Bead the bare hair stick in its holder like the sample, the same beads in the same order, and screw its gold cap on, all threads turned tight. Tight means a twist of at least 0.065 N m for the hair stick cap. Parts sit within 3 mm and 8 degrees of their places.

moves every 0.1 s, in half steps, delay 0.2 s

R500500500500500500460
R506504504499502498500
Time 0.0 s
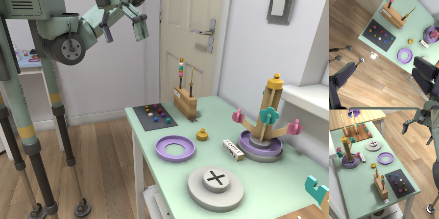C526 R474521410523597505581483444120e470486493

R513508512497504493500
R527518526498504488500
R543528542496506484500e481548552
R550532550496508482500e455546568
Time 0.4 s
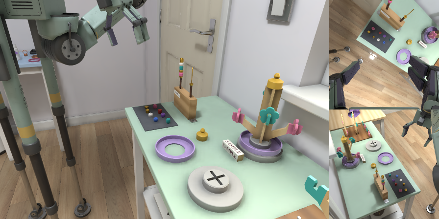C526 R476522412527596503579480443103e470488495

R553534551495508481500e443546570
R543526542496506484500e440530556
R533520531497506486500e448522543
R517510517498504490500e472516523
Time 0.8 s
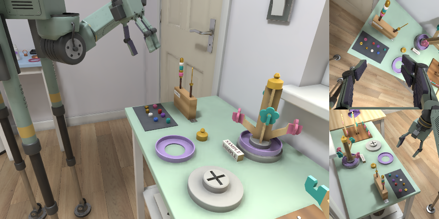C526 R485529421537593499574469440080e463498508

hold
hold
R500502500500500500460
R500516506500500506460
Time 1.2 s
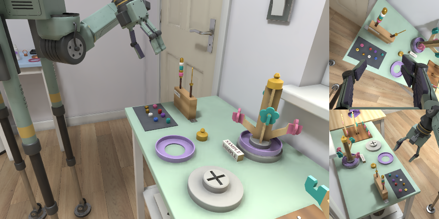C526 R489531425544590496570464438080e456502514

R504536516502500512460
R505560526503500518460e492536518
R506582534503500525461e469524524
R506592540502500527500e465530526
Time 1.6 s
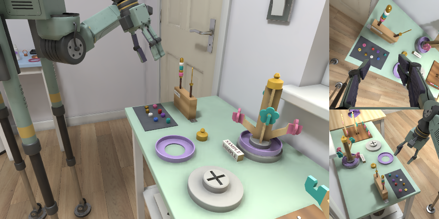C526 R490537427538592497572468438060e456504515

R509594541502498527500e481546522
R509596541502498527500e492560518
R508596540503500526500e495556515
R506594534503500525500e497550510
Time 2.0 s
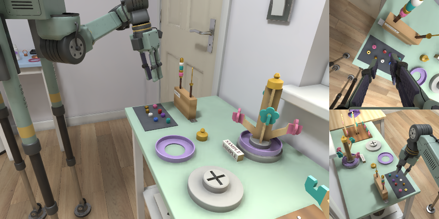C526 R492557436519598498577484438025e451512520

R505586526503500520500e499542509
R503566518502500512500
R502538510500500506500
R500518504
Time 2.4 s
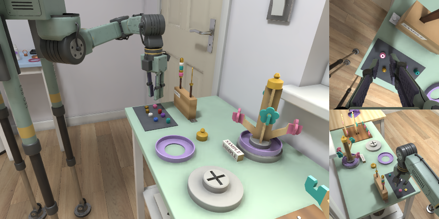C526 R493576442501600500578499438025e450524522

hold
hold
hold
hold
R500514500
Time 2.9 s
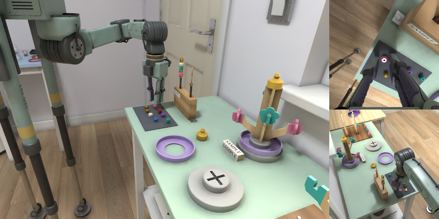C526 R493580443500600500578500438025e450527522

R500526500
R500528500
R499524498
R499514498
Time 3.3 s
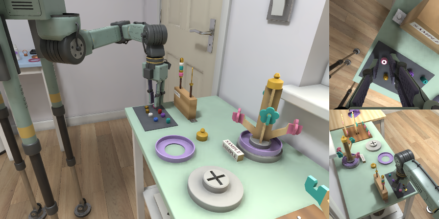C526 R493583443500600500578500438025e450529522

R500508500
hold
hold
R500500500500500500475
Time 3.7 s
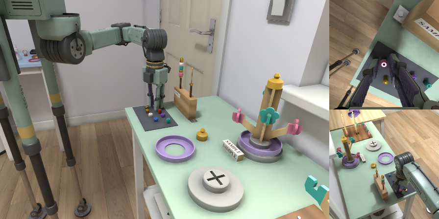C526 R493586443500600500578500438025e450531522

hold
hold
hold
hold
hold
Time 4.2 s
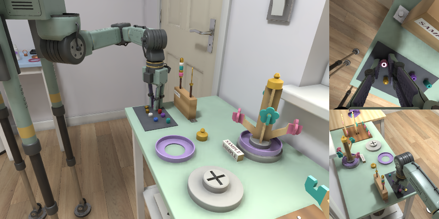C526 R493586443500600500578500438016e450531522

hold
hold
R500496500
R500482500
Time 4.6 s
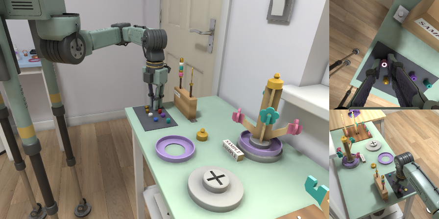C526 R493586443500600500578500438015e450531522

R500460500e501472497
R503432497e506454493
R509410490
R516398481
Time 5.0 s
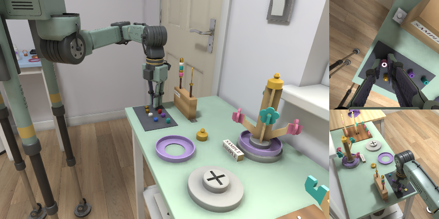C526 R493584443500600500578500438015e450528522

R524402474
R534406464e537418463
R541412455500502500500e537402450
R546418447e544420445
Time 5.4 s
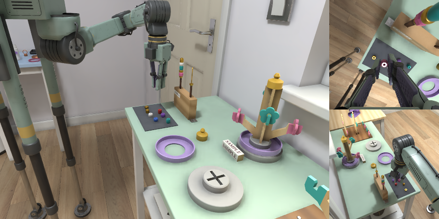C526 R496562440500600500578500438016e455517519

R548422446e549446443
R554432455e548460446
R556448466e541472450
R566474488500502500500e532490467
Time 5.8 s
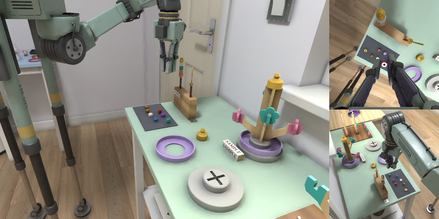C526 R504545430500600500578500437015e465500507

R572500510e525506480
R562512518
R544512516501500497500
R523508511
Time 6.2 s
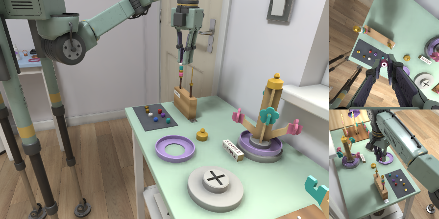C526 R520537426499600500577501436015e472497499

hold
hold
hold
hold
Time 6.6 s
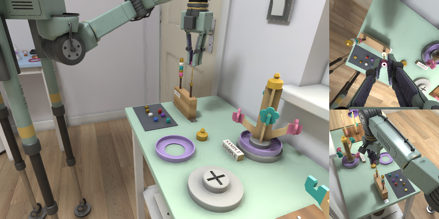C526 R526538428500600500577500436015e474499499

R499504498
R497506499
R497510499
R500510500
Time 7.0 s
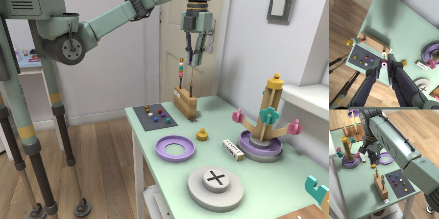C526 R526539428500600500577500436015e474499499

R500512500
R500512500
R500510500
R502510499
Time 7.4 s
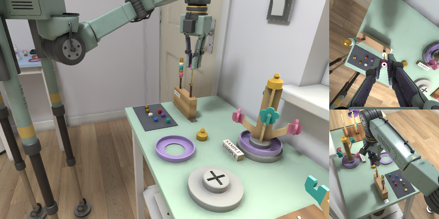C526 R525541428500600500577500436015e474500499

R500510500
R500510500
R500510500
R500512500e497500503
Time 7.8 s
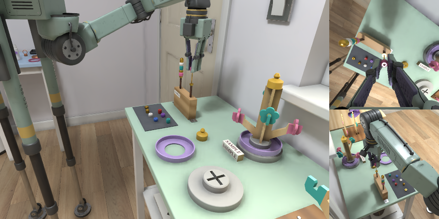C526 R525543428500600500577500436015e475501500

R500512500
R500510500
R500510500
R500510500
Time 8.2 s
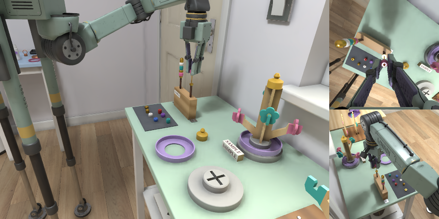C526 R525546428500600500577500436015e474502500

R500510500
R500510500
R500510500
R500510500
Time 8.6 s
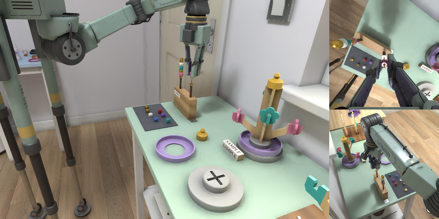C526 R525548428500600500577500436015e475503500

R500510500
R500510500
R500510500
R500512500
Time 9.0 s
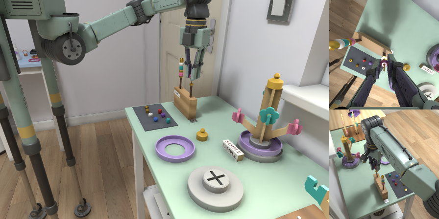C526 R525550428500600500577500436015e475504501

R500512500
R501510502
R501510502
R500510500
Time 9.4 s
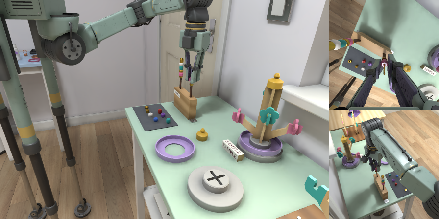C526 R525553428500600500577500436015e475506501

R499508498e498496501
hold
hold
hold
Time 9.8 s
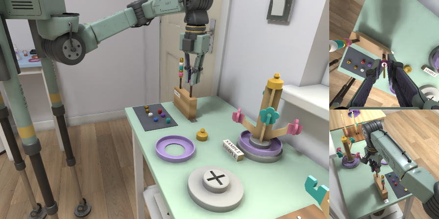C526 R525554428500600500577500437015e475506501

R500500500500500500510
hold
hold
hold
R497498499
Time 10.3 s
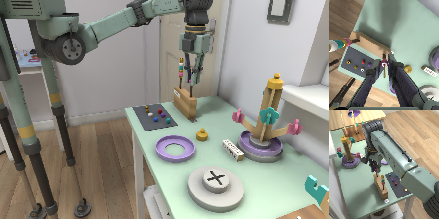C526 R525554428500600500577500437019e475506501

R492492490
R482484481
R465486468
R447496460
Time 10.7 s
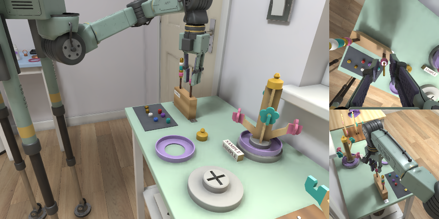C526 R525554427500600500577500437025e475505501

R428514467500496500500e491490503
R415528485498490501500e477496519
R412536511498484501500e462504535
R421540534498480501500e448510549
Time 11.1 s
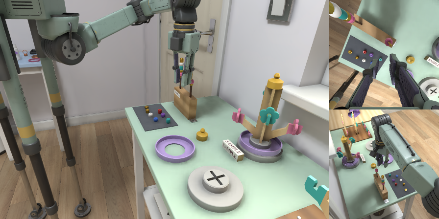C526 R516552420500600500577500437025e475503500

R431542556499478503500e434520559
R440542569499476503500e420522562
R447544575501476502500
R452546571501478502500
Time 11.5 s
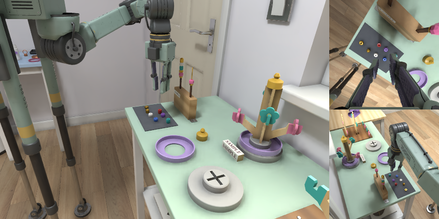C526 R497562426501600500586499448025e464505510

R463554554501480502500
R475562537500482500500e453524524
R487552518500488500500e477518513
R496538506500492500500e495512504
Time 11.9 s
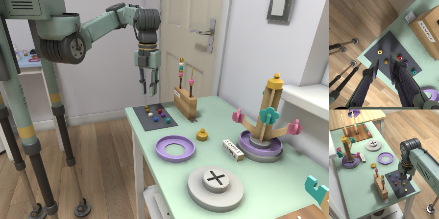C526 R487570439500600500593500462025e446512521

R500520500e504506499
Re504502499
hold
hold
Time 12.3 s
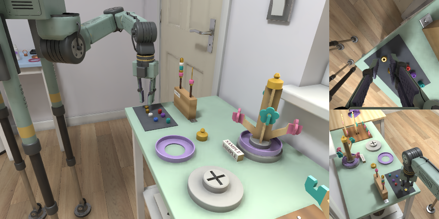C526 R485581442500600499595500470025e444515523

R500512500
R498522501
R498524501
R500520500
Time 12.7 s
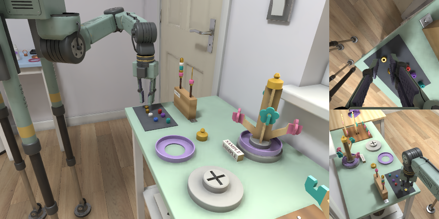C526 R485582442500600500595500470025e444515523

R500512500
R500506500
hold
R500502500
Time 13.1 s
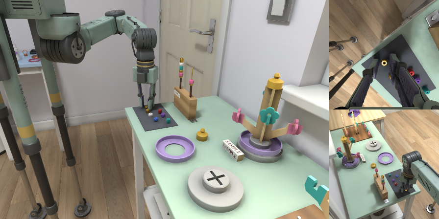C526 R485586442500600500595500470025e444518523

R500500500500500500475
R500500500
hold
hold
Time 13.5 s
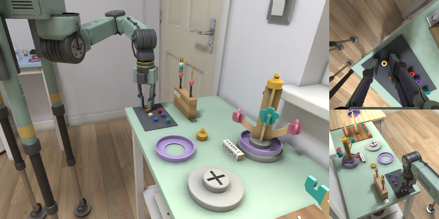C526 R485586442500600499595500470025e444518523

hold
hold
hold
hold
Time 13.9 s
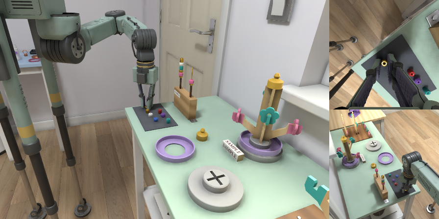C526 R485586442500600500595500470014e444518523

R500498500
R500482500
R502464499
R511438496e503466490
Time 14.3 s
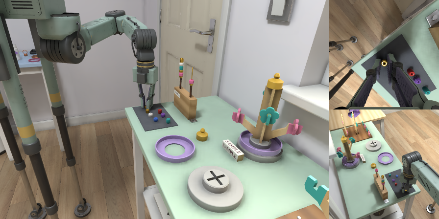C526 R485586442500600500595500470014e444518523

R522418492e512456485
R539414483e530456476
R551418477
R559420474
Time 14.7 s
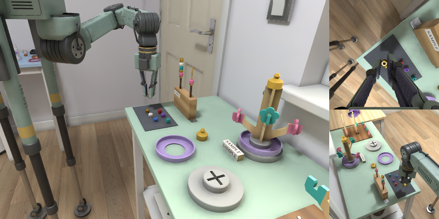C526 R488571441501600500595499470014e445512522

R560420473
R560420473502500499500e546456457
R562420473e543452454
R562422473e543460454
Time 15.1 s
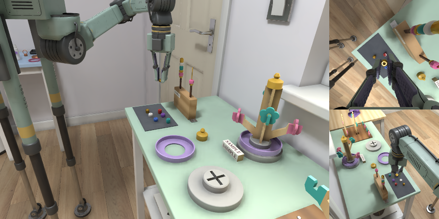C526 R500554436500600499595500470014e454504515

R563432474e542470457
R567458479e542480457
R570482482e541492461
R562502488e534500470
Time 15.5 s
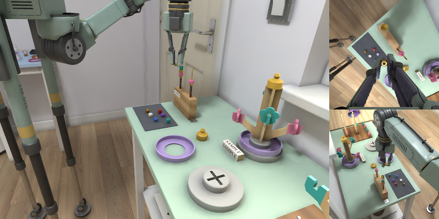C526 R514538430500600500595500470014e464495505

R543512495
R523510498
hold
hold
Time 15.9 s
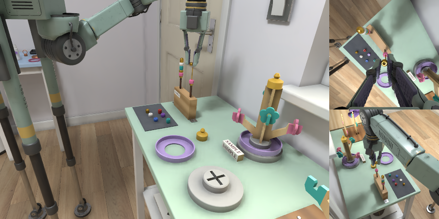C526 R525538428500600500595500470014e471495499

hold
R500502500
R499506498
R497510499
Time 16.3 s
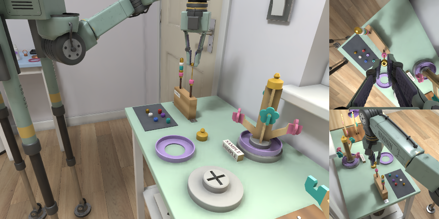C526 R525539428500600500595500470014e472495499

R497512499
R500512500
R500510500
R500510500
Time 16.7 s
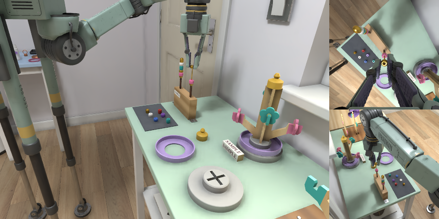C526 R525540428500600500595500470014e472496499

R501512502
R501512502
R500512500
R499510498
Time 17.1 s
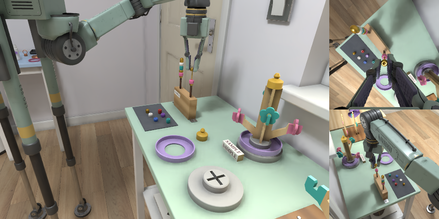C526 R525543428500600500595500470014e472497499

R499510498
R500510500
R500510500
R500510500e498498501
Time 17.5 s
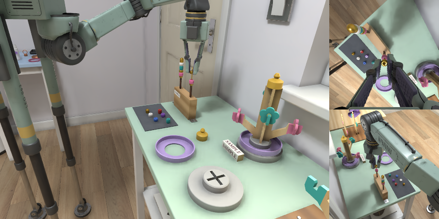C526 R525545428500600500595500470014e473498500

R500510500
R501510502
R501512502
R500512500
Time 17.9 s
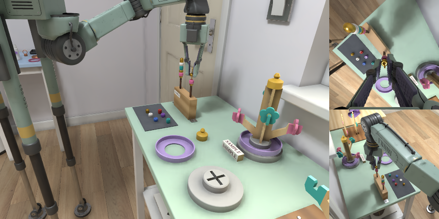C526 R525548428500600500595500470014e472499500

R499510498
R500508500
R500506500
R500504500
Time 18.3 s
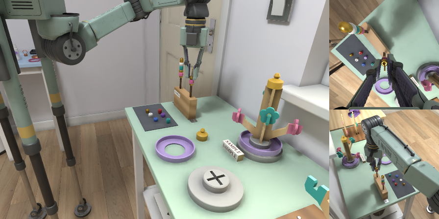C526 R525550428500600500595500470014e473500501

R500502500
hold
hold
R500502500500500500511
hold
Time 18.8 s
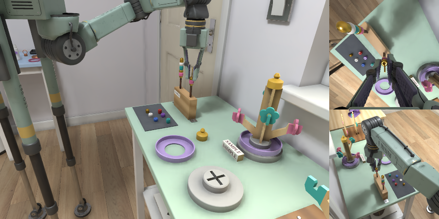C526 R525551428500600500595500470014e473500501

hold
hold
hold
hold
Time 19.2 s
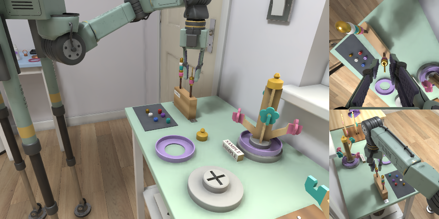C526 R525551428500600500595500470025e473501501

R497494493
R495486481
R487486466
R478496453500498500500e513484478
R466520455500496500500e510492486
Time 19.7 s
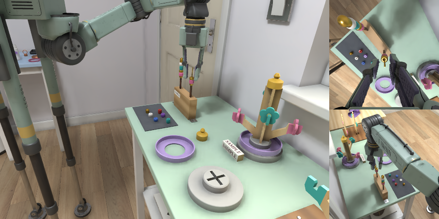C526 R524549425500600500595500470025e474500500

R453550466500496500500e504506499
R445574478498494501500e500520511
R443584485498492501500e499524515
R449588489498492501500e502528512
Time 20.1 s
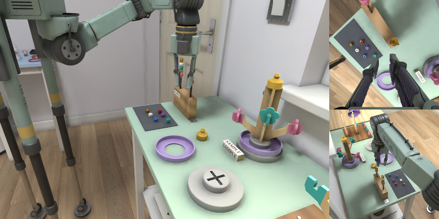C526 R518554417500600501596500472025e476499497

R461590493500492500500e507532508
R477576496500494500500e510528503
R489554498500496500500e508520499
R497530499500496500500e504512500
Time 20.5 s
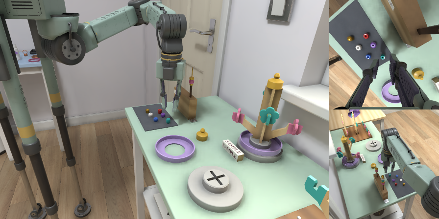C526 R507573415500600500597500478025e476504499

R500512500e502504499
hold
hold
hold
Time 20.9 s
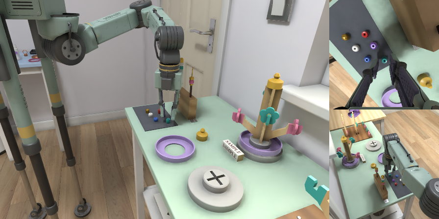C526 R506581414500600500598500480025e478507499

R500512500
R500522500
R502524499
R500520500
R500512500
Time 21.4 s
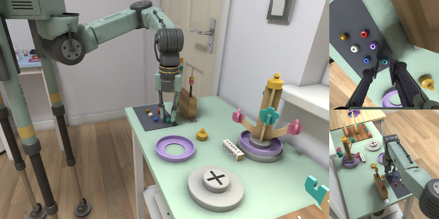C526 R506583414500600500598500480025e478508499

R500506500
hold
hold
R500500500498500501475
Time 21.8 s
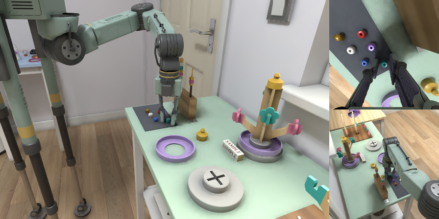C526 R506586414500600500598500480025e479510499

hold
hold
hold
hold
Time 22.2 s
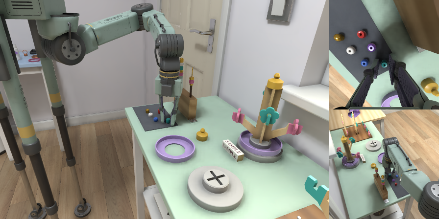C526 R506586414500600500598500480019e479511500

hold
hold
hold
R500498500
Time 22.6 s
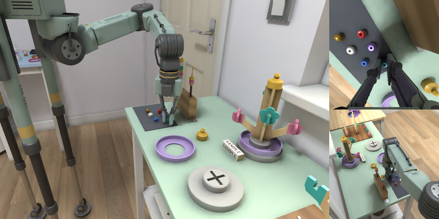C526 R506586414500600500598500480012e478511500

R500482500
R500462500
R506432504e487464499
R510410509e480454499
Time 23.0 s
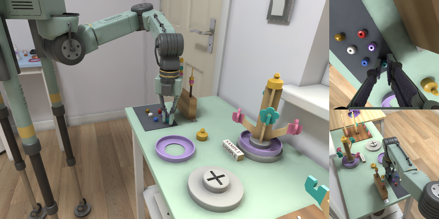C526 R506585414500600499598500480011e478510500

R518398513e486478503
R523398517e495500504
R527398522
R527400522
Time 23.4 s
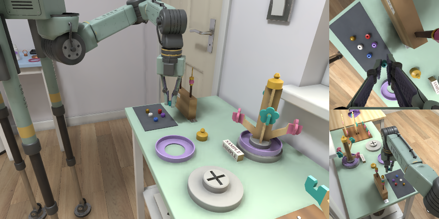C526 R508567416501600499598499480011e475503500

R529404521e489462489
R532414522
R540440528
R548470531
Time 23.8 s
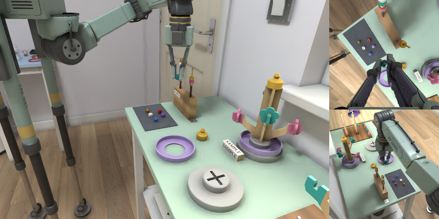C526 R514546420500600499598500480011e473499500

R547496529
R538510522502500499500e506506498
R521510511e502500499
hold
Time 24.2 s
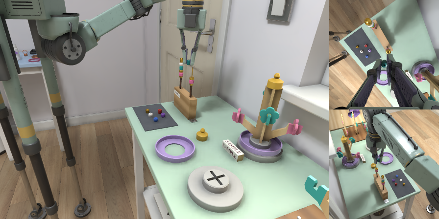C526 R523537427500600499598500480011e473498499

hold
hold
R500502500
R500504500
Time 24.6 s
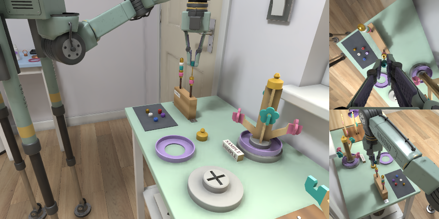C526 R525539428500600500598500480011e474498499

R500508500
R500512500
R500512500
R500510500
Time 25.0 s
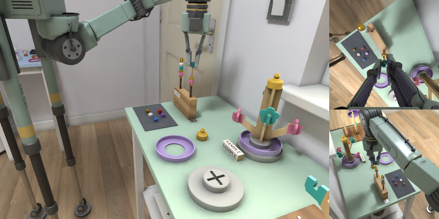C526 R525540428500600500598500480011e474499499

R500510500
R501512502
R501512502
R500510500
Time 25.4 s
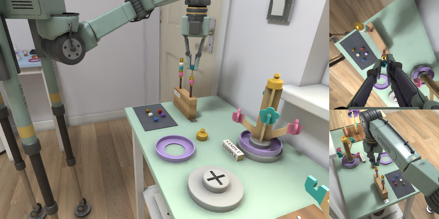C526 R525542428500600500598500480011e474500500

R499510498
R500510500
R500510500
R500510500
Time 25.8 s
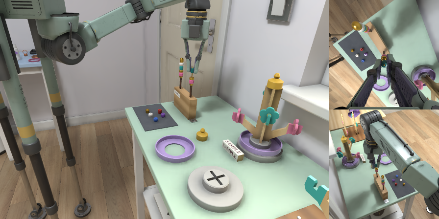C526 R525545428500600500598500480011e474501500

R500512500
R500512500
R500510500e498500501
R500508500e498498501
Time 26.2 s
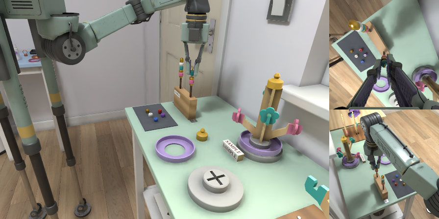C526 R525547428500600500598500480011e474503500

R500504500e498498501
R500502500
hold
hold
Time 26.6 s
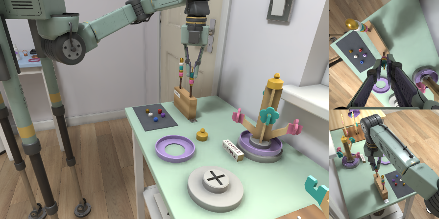C526 R525548428500600500598500480011e474503501

R500502500500500500513
hold
hold
hold
hold
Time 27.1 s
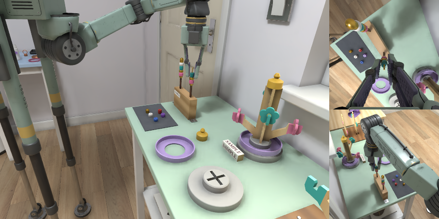C526 R525549428500600500598500480020e474503501

hold
R500494494
R497486482
R491482463
R485486444
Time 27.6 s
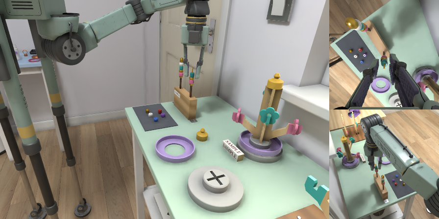C526 R525548427500600500598500480025e474503500

R475500445500498500500e517486472
R463516465500492500500e502490493
R450532491500484500500e487500516
R434548512498478501500e471508536
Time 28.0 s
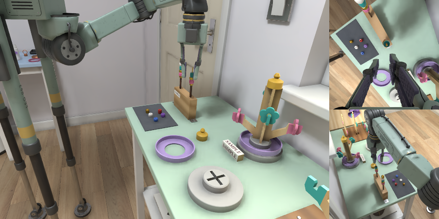C526 R521546417500600500598500482025e478500495

R427558523498476501500e462514546
R424560526498472501500e457514546
R423562529500470500500e455512545
R423562529501472502500e457512539
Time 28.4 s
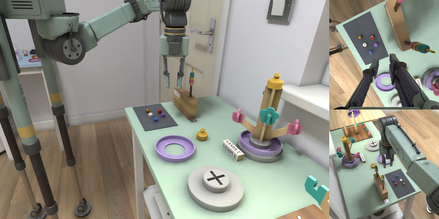C526 R509555418500600500600500495025e473501501

R436566522499474503500e468514529
R453574517499476503500e481522522
R474566510501482502500e496520512
R489550504500488500500e501514504
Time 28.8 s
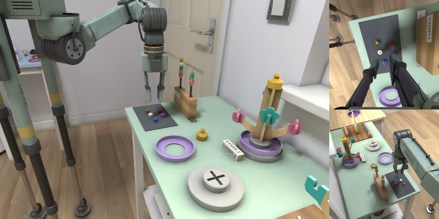C526 R492571424500600500598500519025e464503509

R496528501500494500500
R500510500
hold
R500500500500500500500
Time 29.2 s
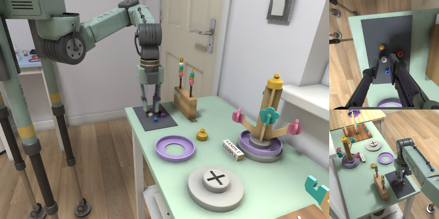C526 R490580425500600500596500526025e463507511

hold
R500506500
R500518500
R498524501
R498522501
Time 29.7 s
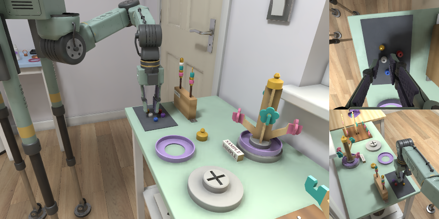C526 R490582425500600500596500527025e464507511

R498518501
R500510500
hold
hold
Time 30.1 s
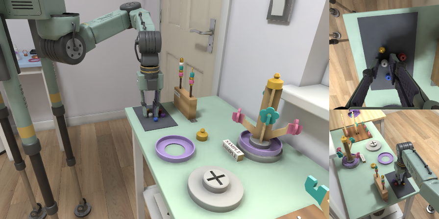C526 R490586425500600500596500526025e465510511

R500500500500500500475
hold
hold
hold
hold
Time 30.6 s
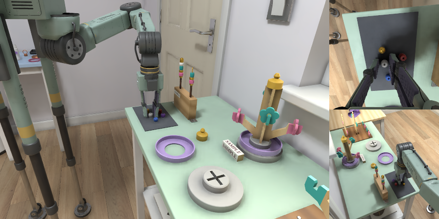C526 R489586425500600500596500526021e465510511

hold
hold
hold
R502496499
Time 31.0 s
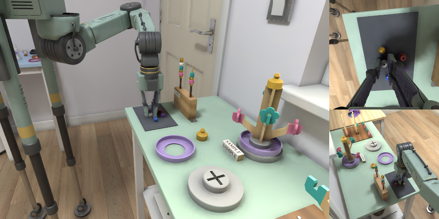C526 R490586425500600500596500526014e465510511

R500480500
R502458499
R513430500500498500500e488466496
R526408501e486456492
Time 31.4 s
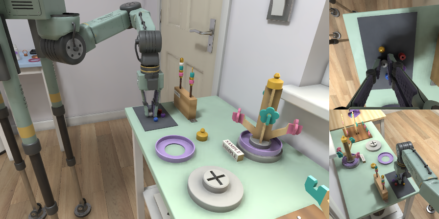C526 R490585425500600500596500527014e465509511

R541402502500498500500e496468489
R556402503500496500500e517500487
R561404503e525502482
R563404502500496500500e521480475
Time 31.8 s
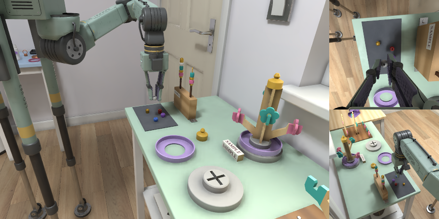C526 R495566425500600500596500528014e462502510

R561406503502496499500e517464470
R563412502502496499500e518464468
R570438504500496500500e522476468
R573468507500496500500e526490471
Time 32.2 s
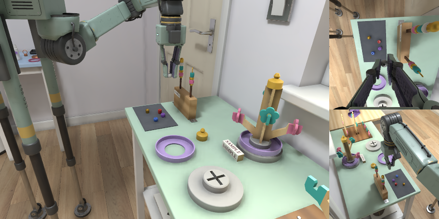C526 R508546426500600500595500531014e466499505

R563496509e523502481
R550508509501498497500
R527510505
R509506501
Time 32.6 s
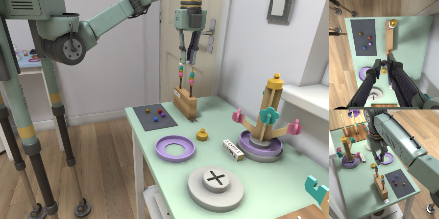C526 R522537427499600500595501533014e472496500

R501502502500500500500
hold
hold
R500504500
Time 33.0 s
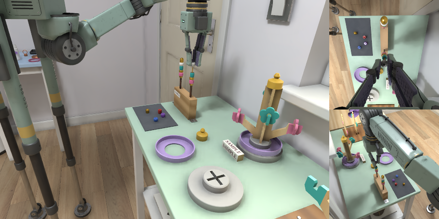C526 R525539428500600500594500533014e473497499

R500508500
R500510500
R500510500
R500510500
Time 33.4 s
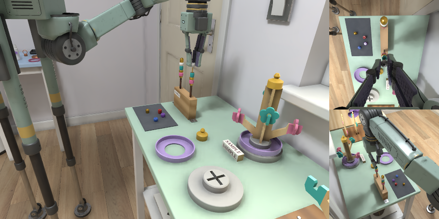C526 R525539428500600500594500533014e473498499

R500510500
R500510500
R500510500
R500510500
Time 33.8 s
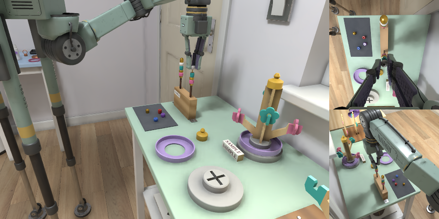C526 R525542428500600500594500533014e473499500

R500510500
R500508500
R500506500
hold
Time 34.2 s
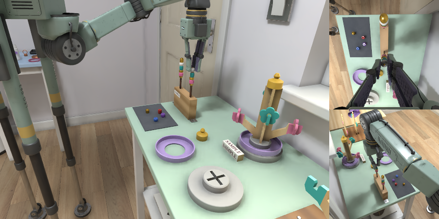C526 R525544428500600500594500533014e473500500

hold
R500502500500500500511
hold
hold
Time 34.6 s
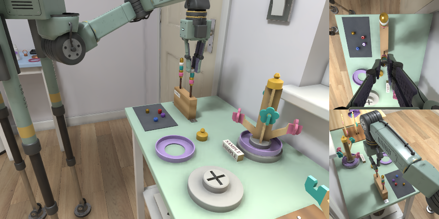C526 R525544428500600500594500533014e473500500

hold
R500490500
R500474500e494482496
R492466501
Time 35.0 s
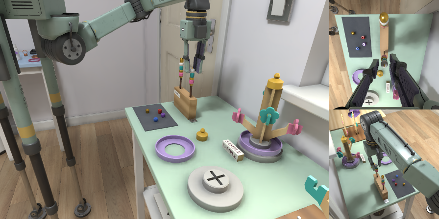C526 R525544428500600500594500533025e473500500

R474468503
R451486505500494500500
R428508508500482500500e458490531
R420534508500468500500e450494538
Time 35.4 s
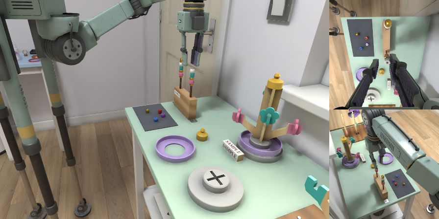C526 R522538429500600500594500534025e471497500

R422560510501458502500e452500537
R427578510499450503500e465526537
R433582508499446503500e475542537
R434582507500444500500
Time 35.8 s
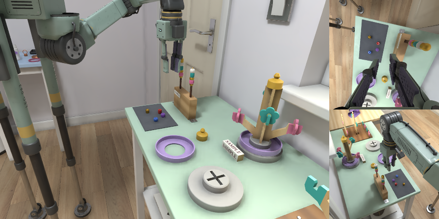C526 R505547431500600500583499556025e462496507

R434584507500444500500
R443584506500448500500
R457586505498454501500
R473578502499462503500e496510506
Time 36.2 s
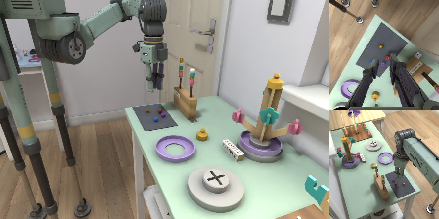C526 R491566432501600500553499585025e455502514

R487554500501474502500
R498528501500486500500
R500512500
hold
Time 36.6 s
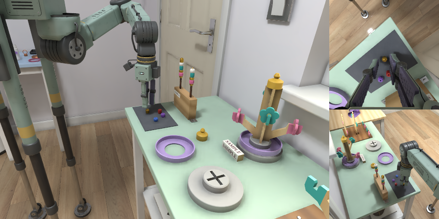C526 R486580433500600500531500595025e454504516

hold
hold
R503512501
R503522501
R500524500
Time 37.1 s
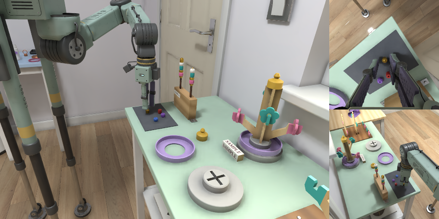C526 R486581433500600500530500595025e454505516

R500520500
R500514500
R500506500500500500475
R500502500
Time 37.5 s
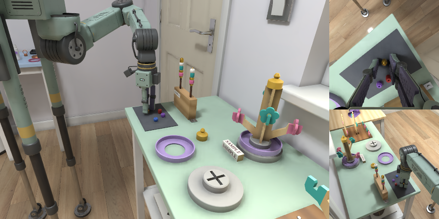C526 R486585433500600500530500595025e455507516

hold
hold
hold
hold
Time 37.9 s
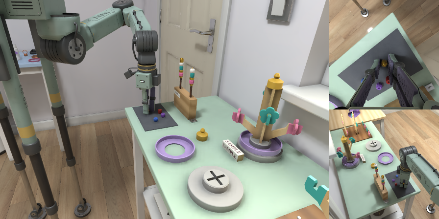C526 R486586433500600500530500595018e456507516

hold
hold
R500498500
R500484500
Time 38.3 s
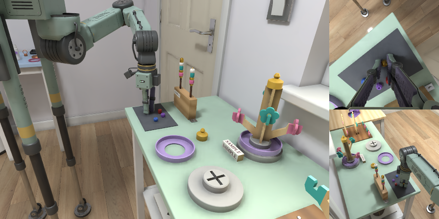C526 R486586433500600500530500595012e456507516

R502464499500498500500
R508440499500488500500
R520420497500472500500e497486497
R536412493500454500500e508482488
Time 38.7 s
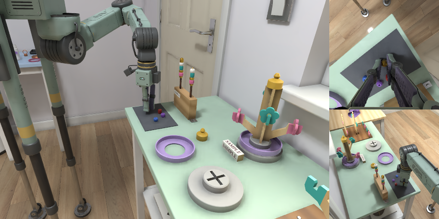C526 R486583433500600500529500596012e455506516

R550416492500440500500e523484481
R556418490501428502500e528480477
R560418488500420500500e535488474
R559418491502414499500e529474470
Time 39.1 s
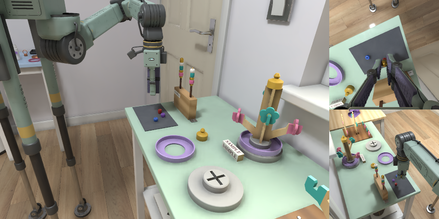C526 R493565432500600500499500600012e456502514

R560418490500410500500e531474467
R560422490500412500500e527468462
R560434490502418499500e532480465
R566456493501424497500e532484465
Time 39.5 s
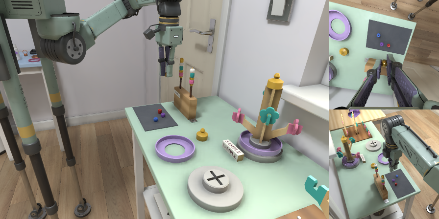C526 R506547430500600500440500580012e462497508

R571482495499434498500
R558504500500450500500e525502480
R543512501502464499500e526522490
R522510502501482497500e518520496
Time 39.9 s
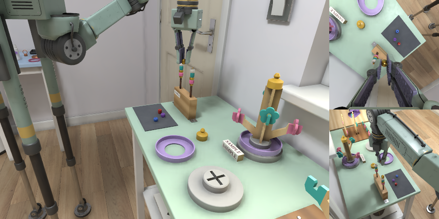C526 R518537428500600500409500541012e469493500

hold
hold
hold
R500502500
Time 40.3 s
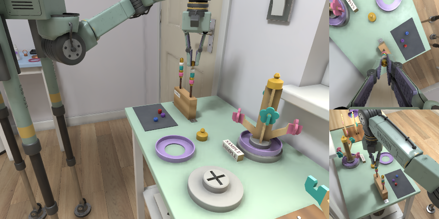C526 R526538428500600500402500520012e472496499

R501504497
R501506497
R502508499
R500508500
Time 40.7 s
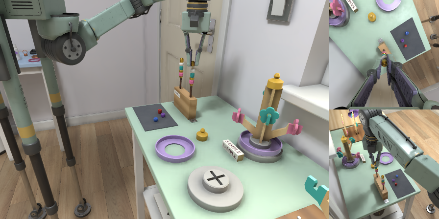C526 R526539428500600500402500520012e472496499

R500506500
R500506500
R500506500
hold
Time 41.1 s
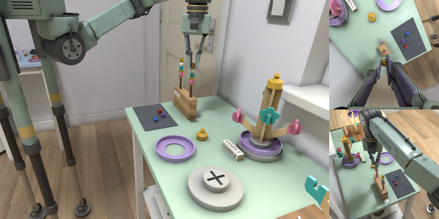C526 R526540428500600500402500520012e473497499

R500504500
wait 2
R500504500500544500500
R500504500500590500500e517538504
R500504500501610502500
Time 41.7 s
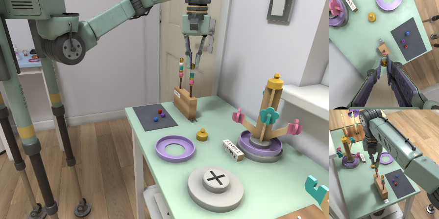C526 R526541428500600500402500520012e473497499

R500504500501612502500e513530501
R500504500501610502500e502504499
R500504500500612500500e500500500
R500504500500612500500e498496501
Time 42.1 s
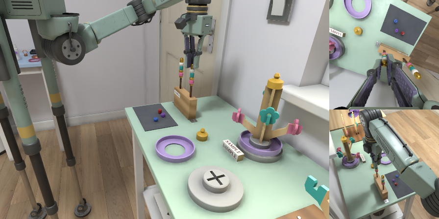C526 R526541428500600500440500580012e476504499

R500504500500614500500e503506501
R500504500500614500500e498498501
R500504500500612500500e502504499
R500504500500610500500e496496501
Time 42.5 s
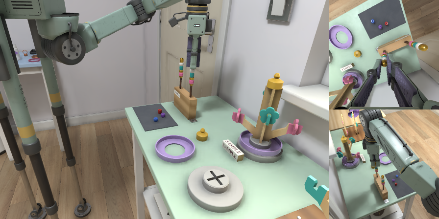C526 R526541428500600500517500599012e476504499

R500504500500612500500e502502499
R501504502500612500500e500502500
R500504500502610499500e500502500
R500504500502610499500e498496501
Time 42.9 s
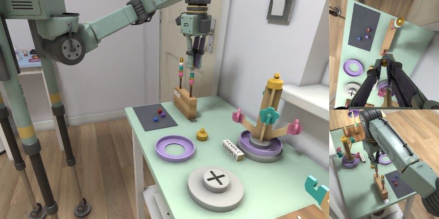C526 R525541428500600499584500555012e476504499

R500504500500614500500e500498500
R501504502500612500500e503508501
R501504502500610500500e499502503
R501504502500610500500e497500503
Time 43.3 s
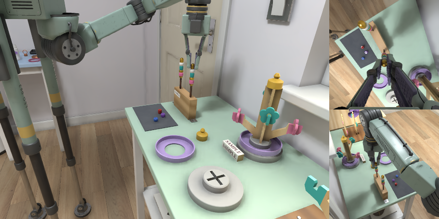C526 R525541428500600500597500476012e476503499

R501504502500610500500e496496501
R500504500500612500500e503508501
R500504500500610500500e499502503
R500504500500612500500e501506502
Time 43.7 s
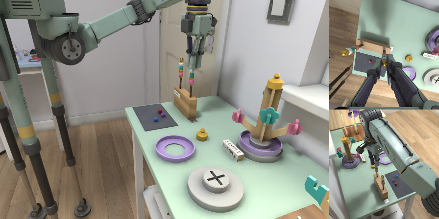C526 R525541428500600500549500413012e476503499

R501504502500604500510e507520502
R502504499500568500500
R502504499498526501500
hold
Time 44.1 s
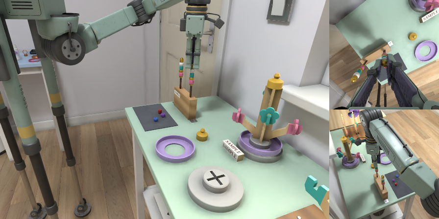C526 R525541428500600501473501404013e477505499

R499498503500492500500
R500498500500452500500e491478499
R500498500500412500500
R500498500500392500500e480458499
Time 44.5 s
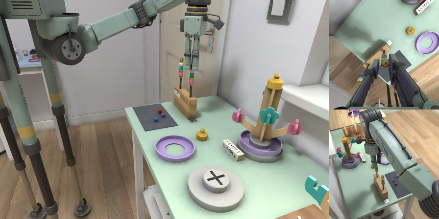C526 R525541428500600500464500407022e477507500

R500500500500390500500
R499498498500388500500e479456495
R499500498500386500500e488472496
R500500500500390500500e496490500
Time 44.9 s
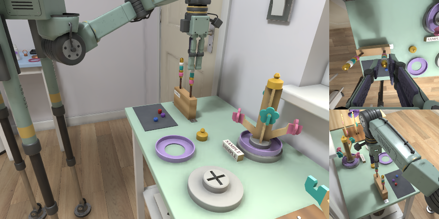C526 R526541428500600500534500406022e474499499

R500500500500390500500e500500500
R500500500500388500500e498498501
R499500498500386500500e504506500
R500500500500388500500
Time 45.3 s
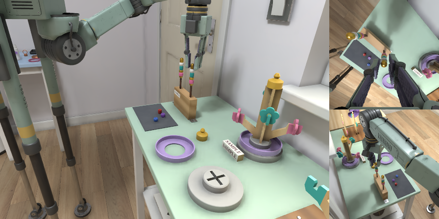C526 R525541428500600500593500463022e472495499

R502500499500388500500e502502499
R500500500502386499500
R500500500500388500500e502502499
R500500500500388500500e501504502
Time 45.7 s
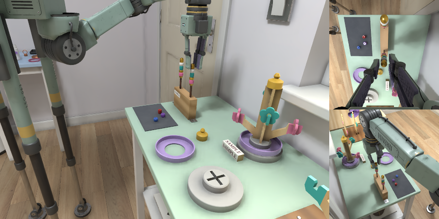C526 R526541428500600500590500544022e472495499

R502500499500390500500e504508500
R502500499500388500500
R500500500500388500500e500500500
R499500503500386500500e503508501
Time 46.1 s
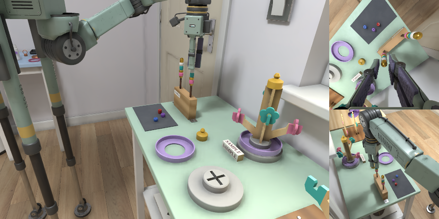C526 R526541428500600500528500596022e472496499

R500500500500388500500e501504502
R500500500500388500500e500500500
R500500500500388500500e499496498
R501500502500386500500e500500500
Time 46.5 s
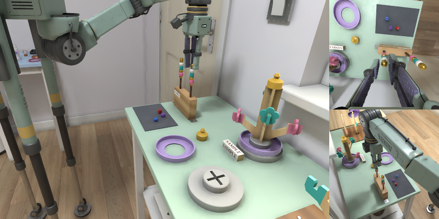C526 R526541428500600500457500590022e472496499

R501500502502396499500e500500500
R500500500500434500500
R499500498500476500500
R500500500
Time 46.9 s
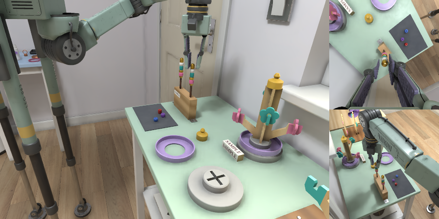C526 R526541428500600500402500521022e472495499

R500500500500500500478
hold
hold
hold
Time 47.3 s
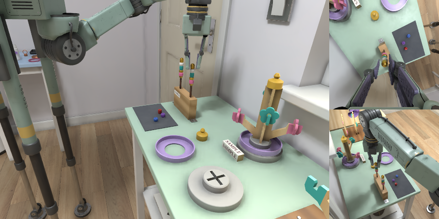C526 R526541428500600500400500510020e472495499

hold
hold
hold
hold
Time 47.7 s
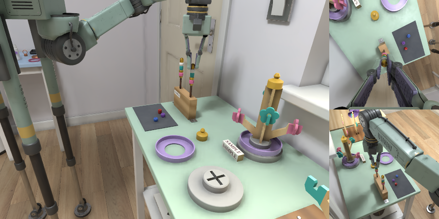C526 R526541428500600500400500510012e472495499

R500500500500508500500
R500500500500546500500
R500500500500588500500
R500500500500606500500e520538501
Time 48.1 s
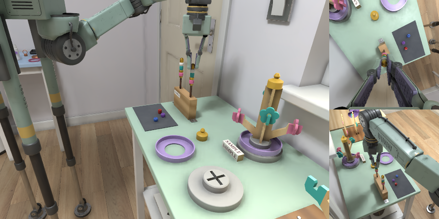C526 R526541428500600500401500512012e472495499

R500500500500610500500
R499500498500610500500e508516499
R499500498500614500500e502502499
R500500500500614500500e499494498
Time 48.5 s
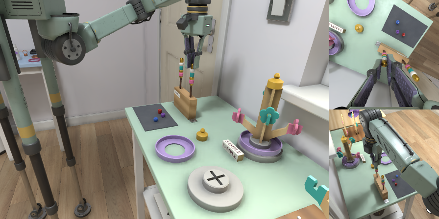C526 R526541428500600500433500574012e476504500

R500500500501610502500e500498500
R500500500501612502500e504506499
R500500500500612500500e500500500
R500500500500610500500e500500500
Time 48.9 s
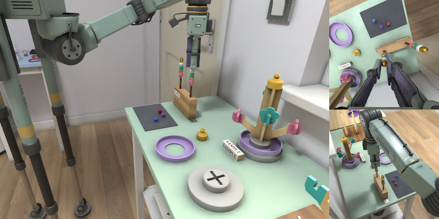C526 R526541428500600500511500599012e476504499

R498500501500614500500e498496501
R500500500500614500500e504506499
R500500500500612500500e498498501
R500500500500614500500e500502500
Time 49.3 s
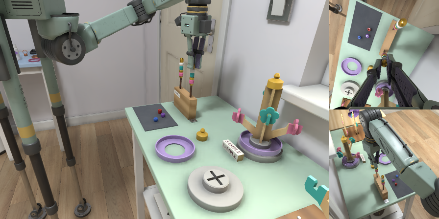C526 R526541428500600500581500559012e476504499

R498500501500612500500e496494501
R500500500500612500500e502502499
R500500500500612500500e496494501
R500500500500612500500e500502500
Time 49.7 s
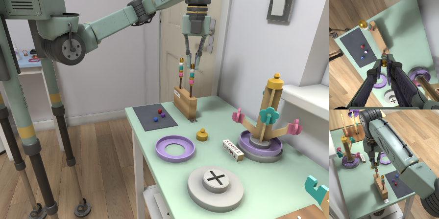C526 R525541428500600500598500479012e476504499

R501500502500612500500e499502503
R500500500500612500500e499502503
R500500500500614500500e496494501
R500500500500614500500e498498501
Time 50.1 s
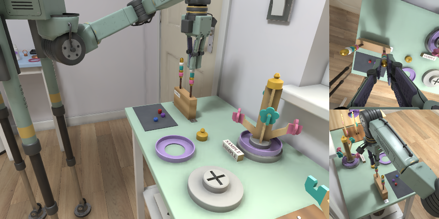C526 R525541428500600500551500414012e476504499

R501500502500606500500
R500500500500564500500e507518502
R500500500500524500500
hold
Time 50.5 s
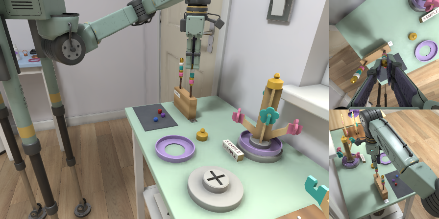C526 R525541428500600500472500404012e476505500

hold
R500500500500498500510
hold
R500500500500500500500
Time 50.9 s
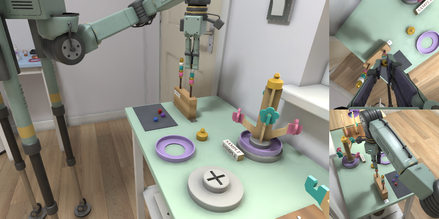C526 R525541428500600500462500408012e477506500

hold
R500500500500492500500
R500500500500454500500e492484501
R500500500500414500500e485468499
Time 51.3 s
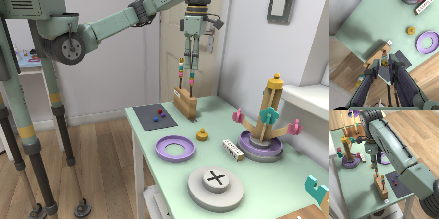C526 R525541428500600500462500407022e477506500

R500500500500394500500
R499500498500390500500e480460499
R500500500500388500500
R500498500500390500500e491482499
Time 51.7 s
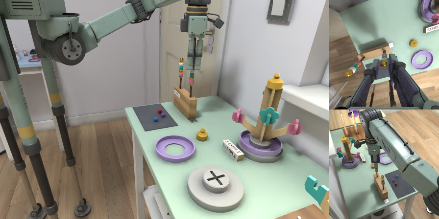C526 R525541428500600500514500401022e474501499

R500500500499388498500
R500500500499390498500e498500501
R500500500500388500500
R501500497500390500500e504504499
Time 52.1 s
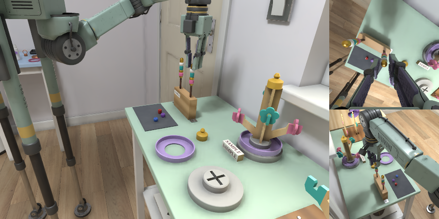C526 R526541428500600500583500444022e472495499

R499500498500388500500e502502499
R500500500500390500500e503506501
R501500502500388500500e500498500
R502500499500388500500e502502499
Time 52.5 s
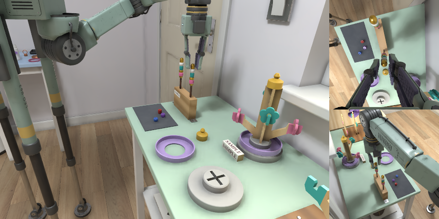C526 R525541428500600500597500522022e472495499

R500500500500388500500
R500500500500388500500e500500500
R500500500500388500500e505510502
R502500499500390500500e503506501
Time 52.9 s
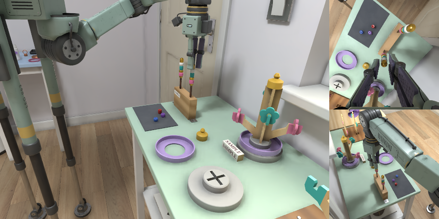C526 R526541428500600500549500587022e472495499

R500500500500388500500e500500500
R500500500500388500500e498496501
R501500502500390500500e498498501
R501500502502388499500e498498501
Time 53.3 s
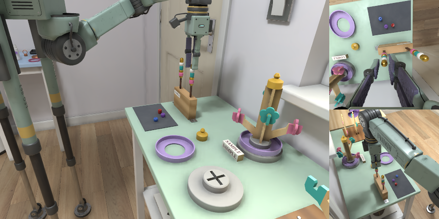C526 R526541428500600500469500595022e472496499

R500500500502390499500e503508501
R499500498500398500500
R500500500500436500500
R499498503500476500500
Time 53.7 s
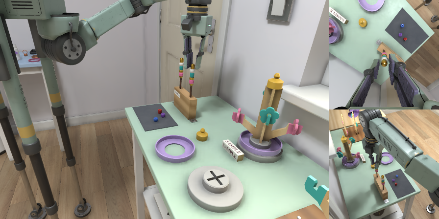C526 R526541428500600500409500541022e472496499

R500500500
R500502500500500500478
hold
R500500500
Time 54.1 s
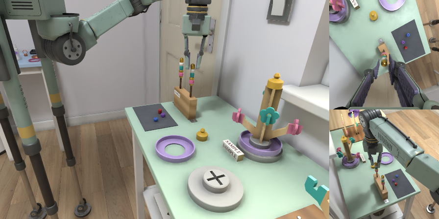C526 R526541428500600500401500513022e471494499

hold
hold
hold
hold
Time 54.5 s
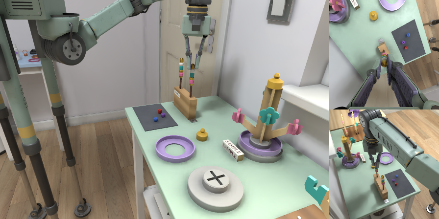C526 R526541428500600500401500513013e471494499

hold
R500500500500508500500
R500500500500546500500
R500500500500588500500
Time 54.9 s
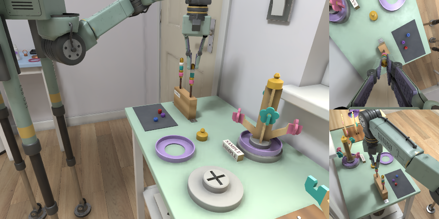C526 R526541428500600500401500514012e471494499

R499500498500608500500
R499500498500612500500e518538502
R500500500500612500500e507516502
R500500500500612500500e504504499
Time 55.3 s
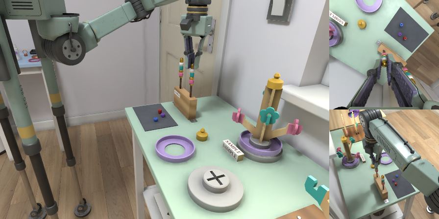C526 R526541428500600500422500563011e475501499

R500500500500612500500e504506499
R500500500500612500500e500500500
R500500500500612500500e500500500
R500500500500612500500e497492499
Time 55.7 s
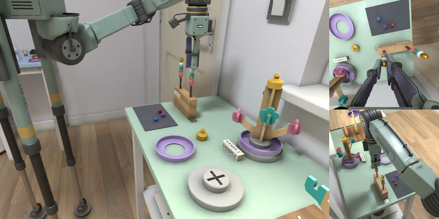C526 R526541428500600500484500599011e476504499

R500500500500610500500e504506499
R500500500500614500500e500500500
R500500500500612500500e502502499
R498500501500612500500e497494499
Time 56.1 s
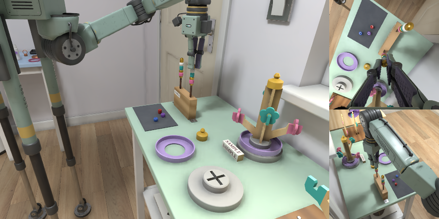C526 R526541428500600500562500578011e476504500

R498500501500612500500e500500500
R500500500500612500500e497492499
R500500500500612500500e502502499
R500500500500614500500e500502500
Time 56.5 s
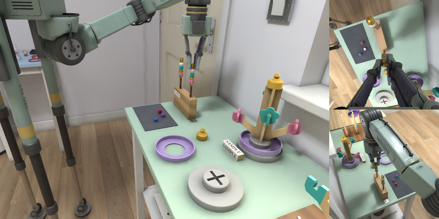C526 R525541428500600500600500496011e476504500

R500500500500612500500e502502499
R500500500500610500500e498496501
R500500500500610500500e500498500
R500500500500612500500e498498501
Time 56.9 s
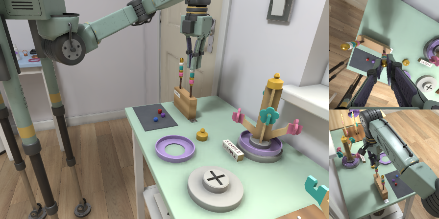C526 R525541428500600500571500430011e476504500

R500500500500614500500e500500500
R501500502500604500500e504512500
R500500500501564502500
R500500500501524502500
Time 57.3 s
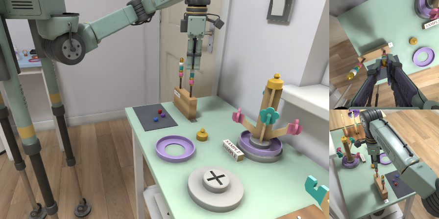C526 R525541428500600500485500401011e476504500

hold
hold
R500500500500500500510
hold
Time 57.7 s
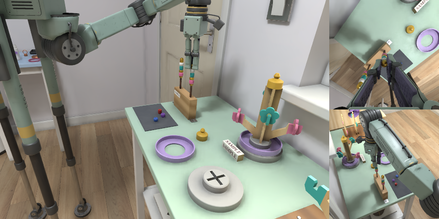C526 R526541428500600500457500409011e477506499

hold
hold
R500498500500492500500
R500498500500452500500e492482501
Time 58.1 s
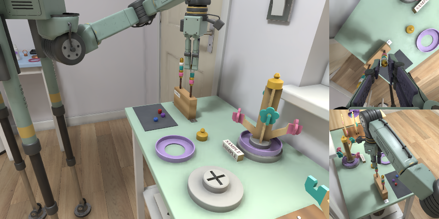C526 R526541428500600500457500410022e477506499

R500500500500412500500
R498500501500392500500e481464501
R500500500500390500500e478456498
R500500500500388500500
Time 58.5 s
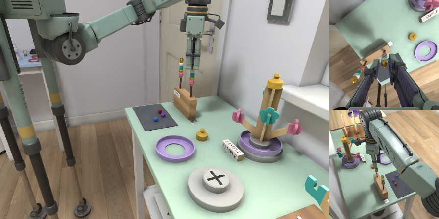C526 R526541428500600500490500400022e475503500

R500500500500388500500e491484499
R500500500500388500500e496494500
R499500498500388500500e502502499
R499500498500388500500e500498500
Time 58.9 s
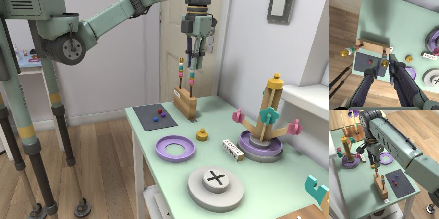C526 R525541428500600500558500419022e472496499

R500500500500386500500e502502499
R500500500502390499500
R502500499502388499500e502500499
R502500499500388500500e505510502
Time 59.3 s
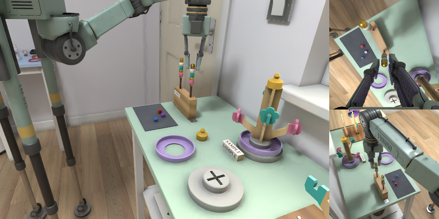C526 R525541428500600500600500500022e472496499

R502500499500390500500e501504502
R500500500500388500500e500500500
R500498500500386500500e498498501
R500500500500388500500e498500501
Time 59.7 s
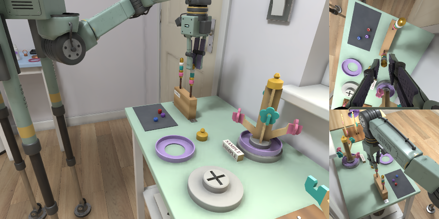C526 R526541428500600500576500565022e472496499

R501500502500388500500e498498501
R500500500500388500500e503506501
R500500500500390500500
R500502500500390500500e500502500
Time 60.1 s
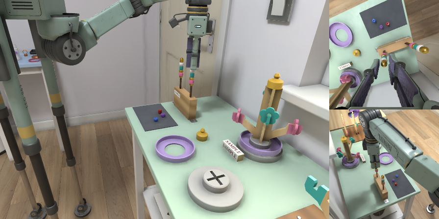C526 R526541428500600500490500600022e472495499

R500500500502386499500
R500500500500390500500e503504501
R501498502500394500500
R501500502500436500500
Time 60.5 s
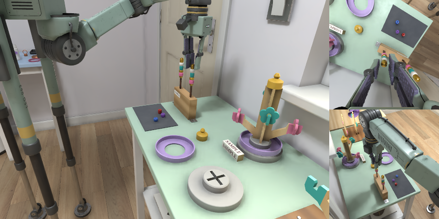C526 R526541428500600500421500561022e472495499

R500500500500476500500
hold
R500502500500500500478
hold
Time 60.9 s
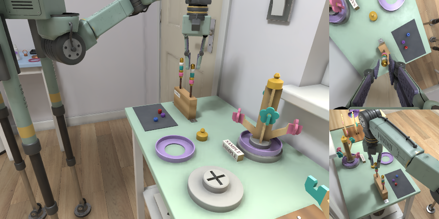C526 R526541428500600500401500515022e471494499

hold
hold
hold
hold
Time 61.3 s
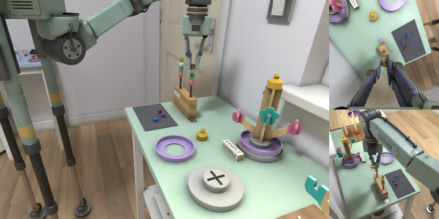C526 R526541428500600500401500514013e471494499

hold
hold
R500498500500508500500
R500498500500542500500
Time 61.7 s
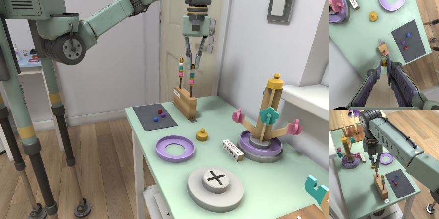C526 R526541428500600500401500515012e471494499

R500500500500580500500
R500500500500598500500
R500500500500602500500e520540501
R499500498501604502500
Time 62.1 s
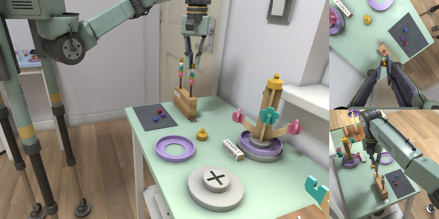C526 R526541428500600500410500544012e473498499

R499500498501604502500e506506498
R500502500500602500500e499496498
R498500501500604500500e496494501
R500500500500606500500e498498501
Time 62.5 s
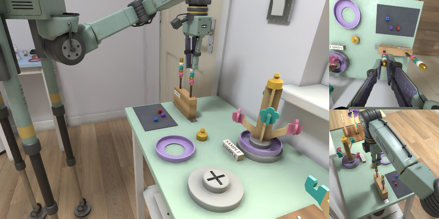C526 R526541428500600500465500594012e476504499

R500500500500602500500e502502499
R500500500500604500500e501498497
R500500500502604499500e504504499
R500500500500604500500e499496498
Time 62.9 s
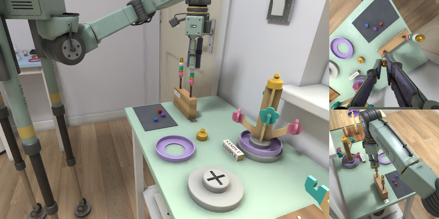C526 R526541428500600499540501592011e476504500

R500500500500604500500e500500500
R498500501500604500500e498498501
R500500500500604500500e498498501
R500500500500604500500e501504502
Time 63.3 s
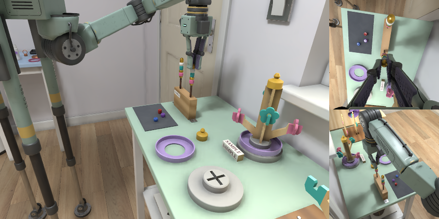C526 R526541428499600500593501538011e476504499

R500500500500604500500e498498501
R500500500499604498500e501504502
R501500502499602498500e498498501
R500500500500602500500e500500500
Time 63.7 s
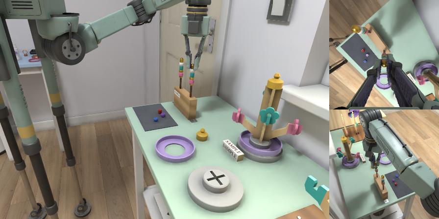C526 R525541428499600500596501472011e476504499

R500500500500602500500e498498501
R500500500500602500500e500500500
R501500502498600501500e501506502
R500500500498590501500e496494501
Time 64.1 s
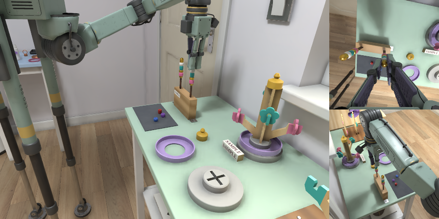C526 R525541428500600500550500413011e476504499

R500500500500574500500e496494501
R500500500500556500500
R500500500500542500500
R500500500500524500500
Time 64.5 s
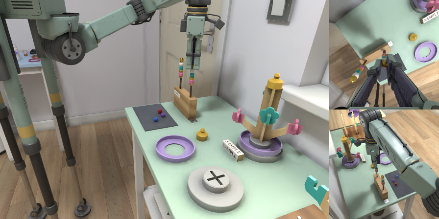C526 R526541428500600500478500402011e476503500

hold
hold
hold
hold
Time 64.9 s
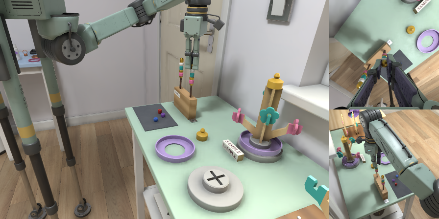C526 R526542428500600500459500409011e477506500

R499500498500500500522
hold
hold
hold
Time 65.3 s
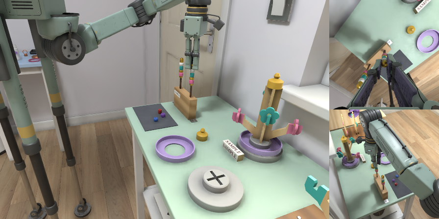C526 R526542428500600500459500409012e477506499

hold
hold
R501494502
R501478502e495484498
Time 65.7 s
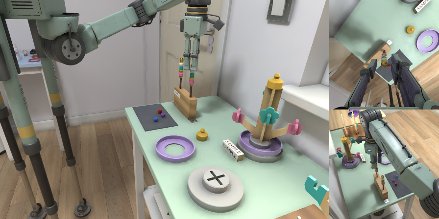C526 R525542428500600500459500409033e477506499

R497460499499500496500e490474497
R490444495497500486500
R475440490495500474526
R449454478494500460500
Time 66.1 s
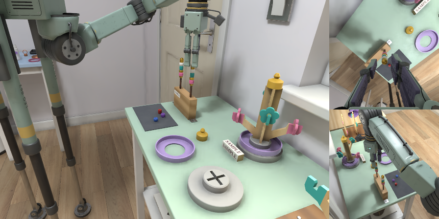C526 R525537428501600500459500409033e476503499

R429466471491500448500e436486547
R417472465488500440500e430488547
R419476466489500442500e439492538
R437482474490500450500e456496525
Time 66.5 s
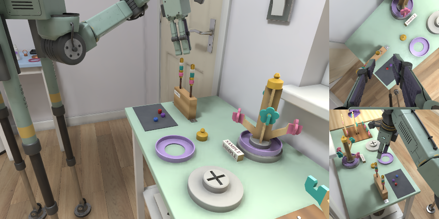C526 R515527424529595495460508409045e466499506

R462488484493500464500e472498517
R484494491496502482500
hold
hold
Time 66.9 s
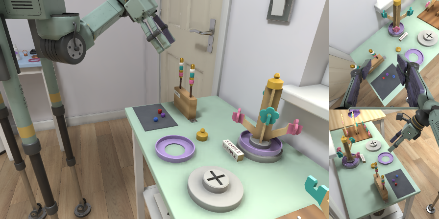C526 R502522418562578490465516408059e456497512

R500500500
hold
hold
hold
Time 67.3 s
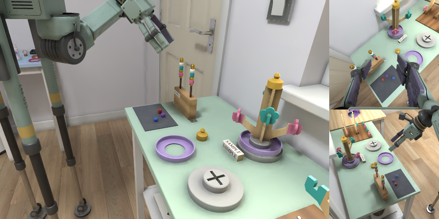C526 R501522418564576489465516408060e455497512

hold
hold
hold
hold
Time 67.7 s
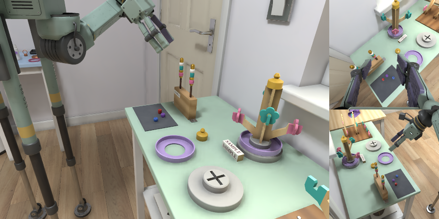C526 R501522418563577489465516408059e456497512

hold
hold
hold
hold
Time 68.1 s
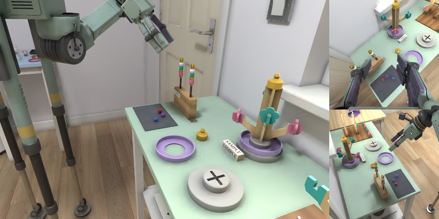C526 R501522418563577489465516408059e456497512

done
